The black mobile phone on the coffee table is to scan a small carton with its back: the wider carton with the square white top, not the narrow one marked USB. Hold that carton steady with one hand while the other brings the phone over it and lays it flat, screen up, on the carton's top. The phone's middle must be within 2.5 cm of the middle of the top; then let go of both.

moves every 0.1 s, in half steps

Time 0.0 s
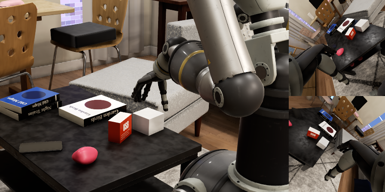C521 R562607620500600500434500575081t513490603i518589604m503590605r489590602l476588586e655568585 L510619546500600500566500425081t513510603i518411604m503411605r489410602l476412586e548577452

hold
Rt500499500i500502500
Rt500493497i500508496m500505498r500502499
Rt499487493i500516491m500512493r500508496l500504497
Rt500483489i500517489m500514491r500512493l499510493
Rt499486489i500515488m500513490r500518488l498515486
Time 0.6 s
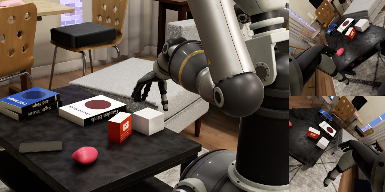C521 R562607620500600500434500575081t512477597i518600599m503600599r489597598l476591584e655568585 L510619546500600500566500425081t513510603i518411604m503411605r489410602l476412586e548577452

Ri500510491m500511491r500513490l498513488
Ri500505494r500508493
Rt500499498
Rt501499499l499503496
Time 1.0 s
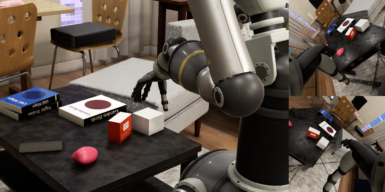C521 R562607620500600500434500575081t511469590i518610590m503610591r489610589l475603573e655568585 L510619546500600500566500425081t513510603i518411604m503411605r489410602l476412586e548577452

R496502506497500503500 L486500509500502500500e471512502
R487504518491500510500 L467500521500506500500e443526513
R478506532487498516500 L444500538501510497500e424538530
R472510540482498520500 L423500552502512495500e409542547
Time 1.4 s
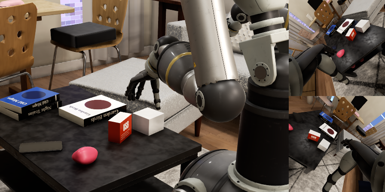C521 R559608623493600494434500575081t512469589i518610590m503611590r489611588l474604572e655568588 L503619550501600500562500422081t513510603i518411604m503411605r489410602l476412586e537582456

R470512545479498523500 L415500557501514497500e398538553
R470514545477498524500 L412500556501514497500e399528555
R468514546477500524500 L412500556501514497500
R468514546477500525500 L413500558503516497500
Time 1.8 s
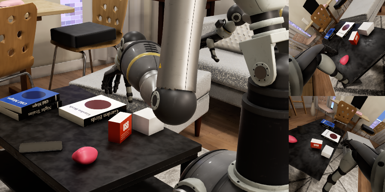C521 R552610633476594477433501574081t512469589i518610590m503611590r489611588l474604571e651567596 L484620563503600501554499416081t513510603i518411604m503411605r489410602l476412586e516589468

R469516543477498525500 L413500558503516497500
R469518543477498524500 L412500556501514497500
R470518545479500523500 L412502556501514497500
R470518545479500523500 L413502558503514497500
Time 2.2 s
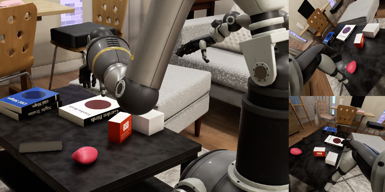C521 R544614642460583461432501573081t512469589i518610590m503611590r489611588l474604571e645567603 L464620576506600501543499410081t513510603i518411604m503411605r489410602l476412586e496588481

R469520543477498524500 L413500558503514497500
R469522543477498525500 L413500558501514497500
R469522543477500525500 L413502558501514497500
R469522542477500524500 L413502558503514497500
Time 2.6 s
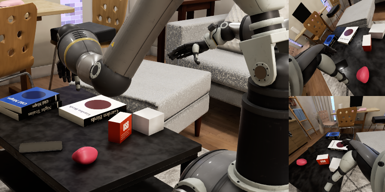C521 R537618652446566448431501572081t512469589i518610590m503611590r489611588l474604571e633574606 L445620589509600502533499406081t513510603i518411604m503411605r489410602l476412586e482583497

R469524542479498523500 L413502558503514497500
R469526542479498523500 L412502556503514497500
R470524539481500522500 L419502552501514497500
R475522535482500520500 L428502548502510499500
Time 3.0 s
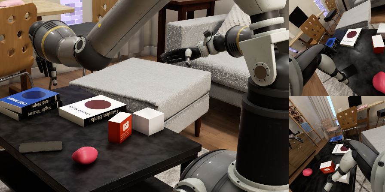C521 R530622661437546438430500571081t512469589i518610590m503611590r489611588l474605571e613579609 L426620602512599502522500402081t513510603i518411604m503411605r489410602l476412586e471572516

R479520529486500514500 L441502537500506500500
R481518524494500507500 L459502526
R488512515 L477502513
R496504506 L491500503
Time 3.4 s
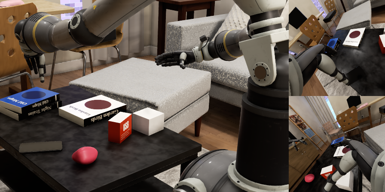C521 R526626666434537435430500571081t512469589i518610590m503611590r489611588l474605571e599576615 L416621609512599502519500402081t513510603i518411604m503411605r489410602l476412586e466562530

hold
hold
hold
hold
R500502500 L502504499
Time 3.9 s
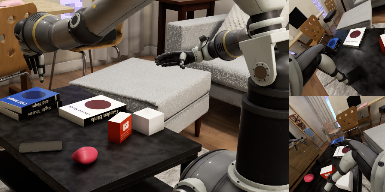C521 R526626666434537435430500571081t512469589i518610590m503611590r489611588l474605571e599576615 L416621609512599502519500402081t513510603i518411604m503411605r489410602l476412586e466562530

R501514497499500498500e497516497 L502518499e503518501
R501532497497500499500e499540492 L504536499499500498500e499546496
R503550497497500499500e505564490 L501550497497500497500e493572488
R501554497497500499500e505570490 L499556498e491582486
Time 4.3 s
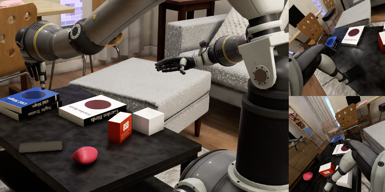C521 R526633665435537434430502571081t512469589i518610590m503611590r489611588l474605571e598584614 L417628608513599501519498402081t513510603i518411604m503411605r489410602l476412586e466571529

R502554499e499566492 L500556500499500498500e493576488
R502548499500500500500e500562494 L501550497e491572488
R500542500e506560493 L499542498e491568486
R499538498e508558493 L500538500e491566486
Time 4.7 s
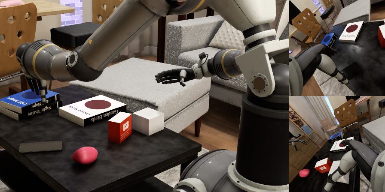C521 R527645665435537434430503571081t512469589i518610590m503611590r489611588l474605571e599598612 L417640607514599500519497402081t513510603i518411604m503411605r489410602l476412586e464587526

R500536500e507556495 L501536502e489562489
R500536500e505554496 L500536500e489560489
R498534501e505552496 L498532501e489556489
R498534501e503550497 L499532503e489554489
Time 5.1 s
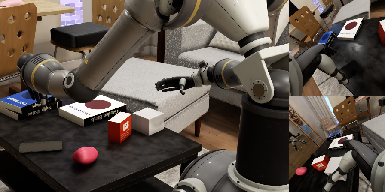C521 R527653664435537434430503571081t512469589i518610590m503611590r489611588l474605571e601610611 L417648608514599500519498402081t513510603i518411604m503411605r489410602l476412586e462601524

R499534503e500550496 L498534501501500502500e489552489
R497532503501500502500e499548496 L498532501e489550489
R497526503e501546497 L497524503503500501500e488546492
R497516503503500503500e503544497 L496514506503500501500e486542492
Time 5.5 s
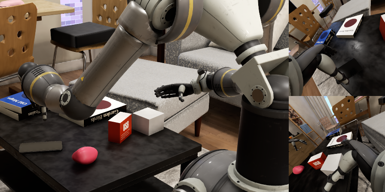C521 R526660665435537434430502571081t512469589i518610590m503611590r489611588l474605571e601621610 L417655608513599501519499402081t513510603i518411604m503411605r489410602l476412586e460612522

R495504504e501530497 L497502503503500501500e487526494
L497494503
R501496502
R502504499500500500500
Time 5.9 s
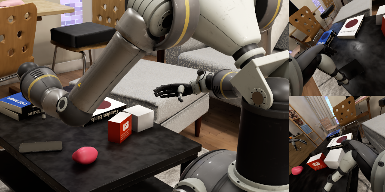C521 R526660666434537435430500571081t512469589i518610590m503611590r489611588l474605571e601624610 L416654609512599503519500402081t513510603i518411604m503411605r489410602l476412586e458615521

hold
hold
R492508507 L498514501
R477520517501502497500 L491536503
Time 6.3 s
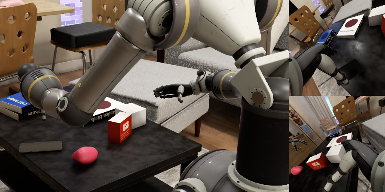C521 R525661666434537435430500571081t512469589i518610590m503611590r489611588l474605571e600624611 L416656609512599502519500402081t513510603i518411604m503411605r489410602l476412586e458615522

R461538532503504497500 L484562508
R452552543503504497500 L480582510
R449558540503504497500 L482586509
R455558528505504496500 L487578505
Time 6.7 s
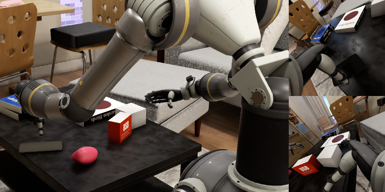C521 R516669674433540437431500573081t512469589i518610590m503611590r489611588l474605571e586622621 L412670610513599502519500402081t513510603i518411604m503411605r489410602l476412586e459615529

R466550511 L493562503
R476538498501502497500 L494546502
R487522494 L498526501
R497508497 L500508500
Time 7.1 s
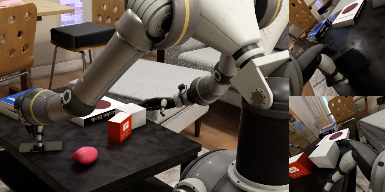C521 R509679676433542439433500574081t512469589i518610590m503611590r489611588l474605571e576619626 L411683611513599502519500402081t513510603i518411604m503411605r489410602l476412586e459614535

R500502500 L500502500
hold
hold
R503488501
R506470504
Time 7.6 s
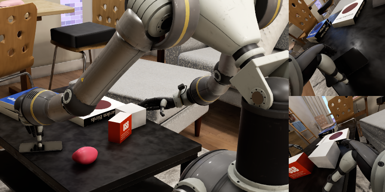C521 R509678676433542439433500574081t512469589i518610590m503611590r489611588l474605571e577620625 L411683611512599502519500402081t513510603i518411604m503411605r489410602l476412586e459614535

R514454514
R526446529500504500500
R520474535
R497518531499504498500
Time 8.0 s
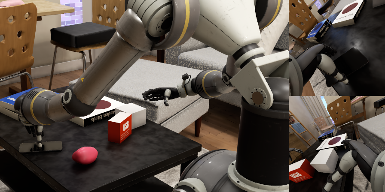C521 R513670680432543440434500575081t512469589i518610590m503611590r489611588l474605571e583620625 L411683611512599502519500402081t513510603i518411604m503411605r489410602l476412586e459614535

R471542513499506498500
R459542487
R462530478500502500500
R471520481500502500500
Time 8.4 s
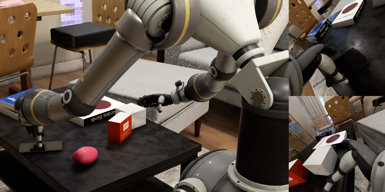C521 R506678681430542442436501577081t512469589i518610590m503611590r489611588l474605571e573617629 L411683611512599502519500402081t513510603i518411604m503411605r489410602l476412586e459614535

R485512488
hold
R500502500
hold
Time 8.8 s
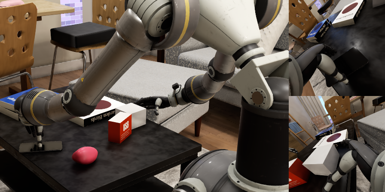C521 R504679679430543443437500577081t512469589i518610590m503611590r489611588l474605571e571617628 L411683611512599502519500402081t513510603i518411604m503411605r489410602l476412586e459614535

R500500500
R497500499 L500504500
R493502494 L500508500501500502500
R493502492 L499510503501502502500
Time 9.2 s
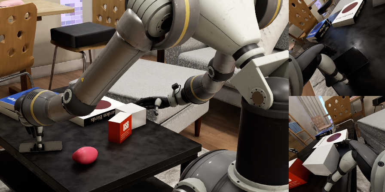C521 R503680679430543443437500577081t512469589i518610590m503611590r489611588l474605571e571617628 L410684611512599502519500402081t513510603i518411604m503411605r489410602l476412586e459614535

R493502492 L501510502
R492502495501500502500 L501510502
R491500493 L501510502
R491500493 L499510503
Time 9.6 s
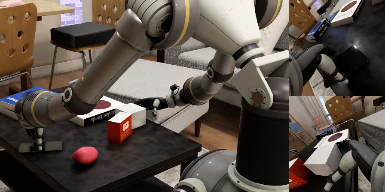C521 R501680677430542443437500577081t512469589i518610590m503611590r489611588l474605571e570618627 L410686612511599502518500402081t513510603i518411604m503411605r489410602l476412586e459613538

R493502492 L500510500
R491502493 L499510498
R491502493 L500510500
R492502495 L500510500
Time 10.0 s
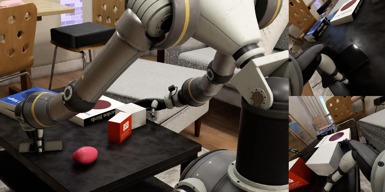C521 R499680675430542443437500577081t512469589i518610590m503611590r489611588l474605571e570619625 L410688612512599502518500402081t513510603i518411604m503410605r489410602l476412586e459613539

R493502494 L500510500
R493502494 L500512500
R501502502 L500500500
L501500497
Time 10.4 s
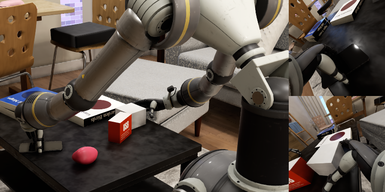C521 R498681675430542443437500577081t512469589i518610590m503611590r489611588l474605571e569619625 L410688612511599503518501402081t513510603i518411604m504411605r489410602l476412586e459612540

hold
R500498500 Lm499499500
hold
hold
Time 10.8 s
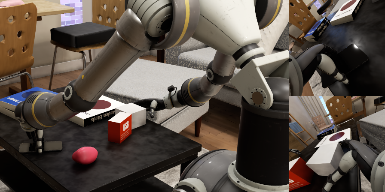C521 R499680675430542443437500577081t512469589i518610590m503611590r489611588l474605571e570619625 L410688612511599503518501402081t513510603i518411604m504410605r489410602l476412586e459612540

R493502492 L500504500t500499500i500501500m499501500r500502500l500501501
R484502487 Lt500495502i500502501m500502501r500505500l500503502
R484504487 L502504499t500485503i500509502m500507500r500507500l500505503
R489502493 Lt500477504i500513503m500510501r500507500l500506503
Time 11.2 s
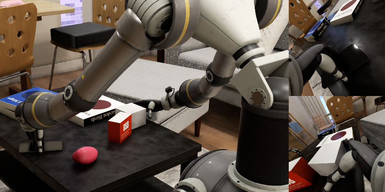C521 R496681673430542443437500577081t512469589i518610590m503611590r489611588l474605571e569620623 L410688612511599503518501402075t512503605i518417606m504412605r490416602l476416588e459612540

R495500498 Lt501476503i500513503m500511501r500505500
R497500499 Lt501480501i499511502
Lt500482501i499513502r500505501
Rt500501501i500497502m500498502r500498502l501498503 Li499514502
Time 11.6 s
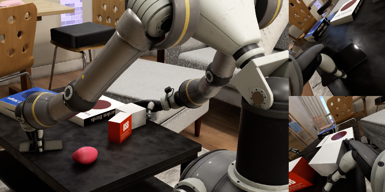C521 R496681672430542443437500577081t512469589i518611589m503611590r489611588l474605571e569620623 L410688612511599503518501402069t513498606i517417606m504416605r489417602l477419589e459612540

Rt500505505i500499501m500495505r500495504l502495505
Rt500508507i500499501m500491507r500492507l502493508 L501506497m500505500r500504500
Rt500510508m500489508r500490507l501492508
Rt500508505m500489507r500489507l501491508
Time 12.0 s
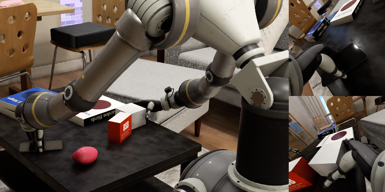C521 R496681672430542443437500577081t512478597i518610590m503601599r489602595l476596580e569620623 L410688612511599503518501402069t513499606i517418606m504417605r489418602l477419589e459612540

Rt500506503m500489506r500491505l500490507
Rt500505502m500489505r500502499l500491506
Rt500503502i500497502m500500499r500501500l500501499
Rt500502500i500494504m500500499r500499500l500507495
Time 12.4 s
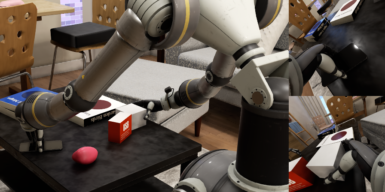C521 R496681672430542443437500577081t512483600i518608592m503595602r489599597l476589585e569620623 L410688612511599503518501402069t513499606i517418606m504417605r489418602l477419589e459612540

Rt501508503i500491505m500497500
Rt501511503i500492504m500495501r500496501
Rt501512504i500490505m500491503r500498501l501500500
Rt501512503i500492504m500490503l500496503 Lt499482501i500512502r501505501
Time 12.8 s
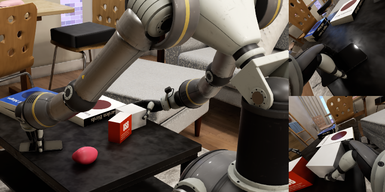C521 R496681672430542443437500577081t513490602i517599597m503594602r490596598l476595581e569620623 L410688612511599503518501402069t513499606i517418606m504417605r489418602l477419589e459612540

Rt500511503m500490503l500495504
Rt500511502i500494503m500489502r500498501
Rt500510502i500493503m500488502r500499501l500497502 L501504497
Rt500510502i500493504m500488503r500499501 L501494497
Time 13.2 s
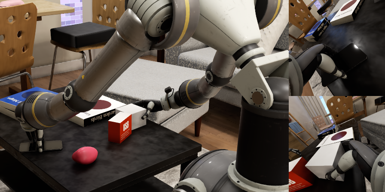C521 R496681672430542443437499578081t513493602i518596598m504592604r490594599l476589585e569620623 L410688612511599503519501402069t513499606i518418606m504417605r490418602l477419589e459612540

R500500500499500498500t500511502m500488502r500499501l500498501 L502476499497502499500
L504440505500504500500
Rm499490501r500497501 L512412510500508500500i500512501r500503500l500501500
L532408522500514500500
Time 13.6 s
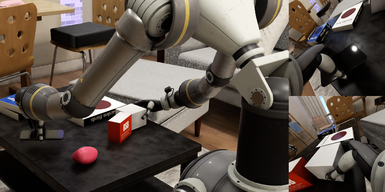C521 R496681672430542443437500578081t512492602i518597599m504591605r490593600l476587586e569620622 L412677613511599502515500401069t512499606i518418606m504418605r490418602l477420590e459614533

L549420535499520498500
L564442545499520498500
L573460554500520500500r500504501
L581472557500522500500
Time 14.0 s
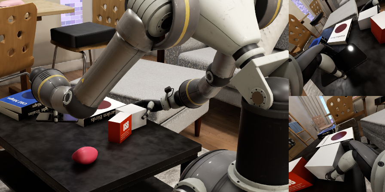C521 R496681672430542443437500578081t512492602i518597599m503591605r490593600l476587586e569620622 L428662624511599500498500400069t512499606i518419606m504418605r489418602l477420589e460615534

L581478557499520498500
L581484557499520498500
L584488558500522500500
L584494558500520500500e513492542
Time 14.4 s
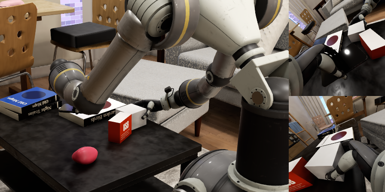C521 R496681672430542443437500578081t512492602i518597599m503591605r490593600l476587586e569620622 L446659636512599497482499402069t512499606i518419606m504418605r489418603l477420589e464615542

Rt501512502m500490501r500497501 L584496558499520498500e508486544
L584496558499520498500e516488549
L584498558500520500500
L583500557502520499500
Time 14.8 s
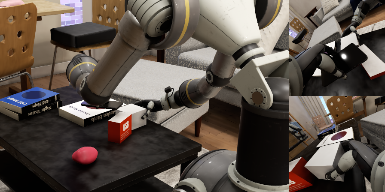C521 R496681672430542443437500578081t513493603i518597599m504591605r490592600l476587586e569620622 L465659649511599495467499406069t512499606i518419606m504418605r489418603l477420589e468613553

L583502557502520499500
L584504558500520500500
L583508557500520500500e527464567
Rt499512502i499495502r500496501 L572516550500514500500t501482501r500503500e518460560
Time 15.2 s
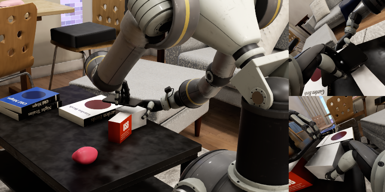C521 R496681672430542443437500578081t513493602i518597599m504591605r490592600l476587586e569620622 L483661662511599493453499412069t512499606i518419606m504418605r489418603l477420589e476607567

L558522540500508500500e520464552
L539528526e519474540
L521526516e514480527
L508516505
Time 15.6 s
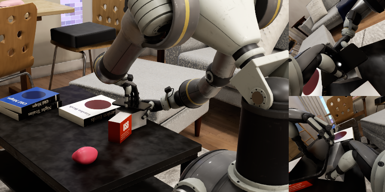C521 R496681672430542443437500578081t513493602i517597599m504591605r490592600l476587586e569620622 L491667667511599493451499413069t512499606i518418606m504418605r489418602l477420589e480601577

hold
hold
hold
L499508503
L497514503502498499500
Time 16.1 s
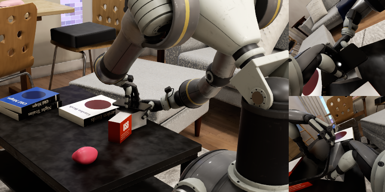C521 R496681672430542443437500578081t513493602i517597599m504591605r490592600l476587586e569620622 L491668667511599493451499413069t512499606i518418606m504418605r489418602l477420589e481600577

L499514503
Ri500496502m499491501r500495502 L498514501e503490509
L499510503e500488511
L498508501e500492506
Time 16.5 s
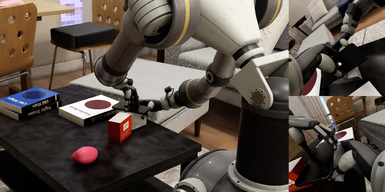C521 R496681672430542443437500578081t513493602i517597599m503591605r490592601l476587586e569620622 L491670667511599494452500412069t512499606i518419606m504418605r489418602l477420589e482598579

Rr501494502 Le501498504
R500502500 Lm499502501r501504501
hold
Rt500511502r500493502
Lt500486501i500508501r500502500l500501501
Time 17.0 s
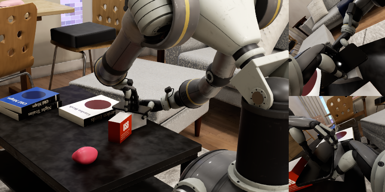C521 R496681672430542443437500578081t512493602i518597599m503591605r490592601l476587586e569620622 L491670667511599495452501412069t513500606i518419606m504418605r490419603l477420589e482598580

Lt500495501i500503501m500501500r500501500l500500501
Lt500501500i500499500m500499500r500499500
L499502498l500499499
Li500499500m500498500r500499500
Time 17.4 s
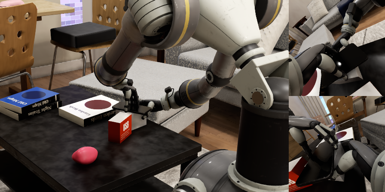C521 R496681672430542443437499578081t512492602i518597599m503591605r490592601l476587586e569620622 L491670667511599495452501412072t513502606i518417606m504417605r490417603l477421590e482598580

Lt499500500r500498500l500496498
Rt500509502i500497501m500494501r500495502 L500500500t500502499i500498499m500496500r500497500l500495498e491494499
Rt500503500i500499500m500498500r500498501 L500494500i500498499m500495500r500496500l499494497e486494497
Rt500499500i500501500m500501500r500501500 L499486498m500495500e482498492
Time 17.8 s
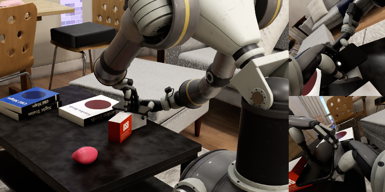C521 R496681672430542443437499578081t512492602i518597599m504591605r490592601l476587586e569621622 L490670667511599494452500412076t513503605i518415605m504414605r490414603l477418589e480598579

Ri500501500r500500499l500501499 L498470501t500502500i500498500r500497500e469496486
Rt500499499i500501499m499500499r500500499l500502499 L496456500t500504499i500498499m500498500r500497500e456490484
Rt500499499m500500499r500500499 L492446496t500505499i500498499l499496498e449484483
Rt500497499i500502498m500503498r500503498l500503498 L488440496t500505499m499499500l499494497e451482482
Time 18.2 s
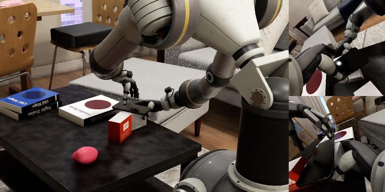C521 R496681672430542443437500577081t512490601i518599597m504593604r490594600l476589585e569620622 L489661667511599494452500412081t513507604i518413604m504411605r490410603l477418589e471596576

Rt503490496i500507495m500509494r500506496l500508494 L483444494500500500500i500498500e458484484
R501500504t503484491i500510493m500512491r500510493l499512490 L480448492e465484485
R513496512t501481485m500511492r500511492l498512488 L480452492
R527492522t498488489m500510493r500509493 L481462494
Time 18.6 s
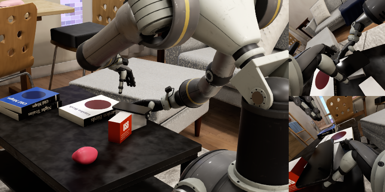C521 R496681673430542443437500577081t514476596i518607592m504603597r490602594l476599577e569620623 L486650666511599494452500412081t513510603i518411604m503410605r490410603l476412586e462592573

R542482531t499496496r500507495l499505494 L481474494
R548470538l499503496 L483480496
R546464536l499503497 L488486496
R535464530m500500499 L493490498
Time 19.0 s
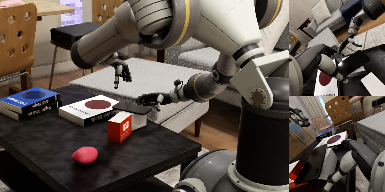C521 R506675681430543443437500578081t513469589i518610590m504611591r490611588l474604571e576619626 L482644664511599494452500412081t513510603i518411604m503410605r490410603l476412586e459590571

R524470519
R515478512 L497498499
R507488506
hold
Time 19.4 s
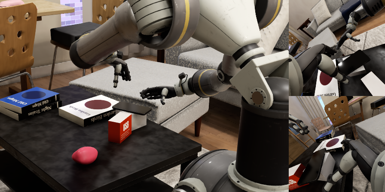C521 R510670684430543443437500578081t513469589i518610590m504610591r490611588l474605570e579619626 L481644664511599494452500412081t513510603i518411604m503410605r490410603l476412586e459590571

hold
hold
hold
hold
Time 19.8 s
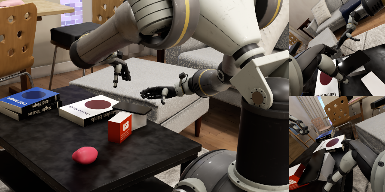C521 R510670684430542443437500578081t513469589i518610590m504610591r490611588l474605570e580619626 L481644664511599494452500412081t513510603i518411604m503410605r490410603l476412586e459590571

hold
hold
hold
hold
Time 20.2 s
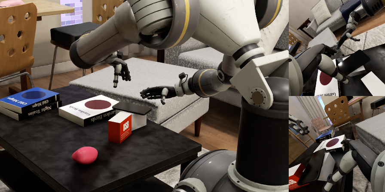C521 R510670684430542443437500578081t513469589i518610590m504610591r490611588l474605570e579619626 L481644664511599494452500412081t513510603i518411604m503410605r490410603l476412586e459590571

done
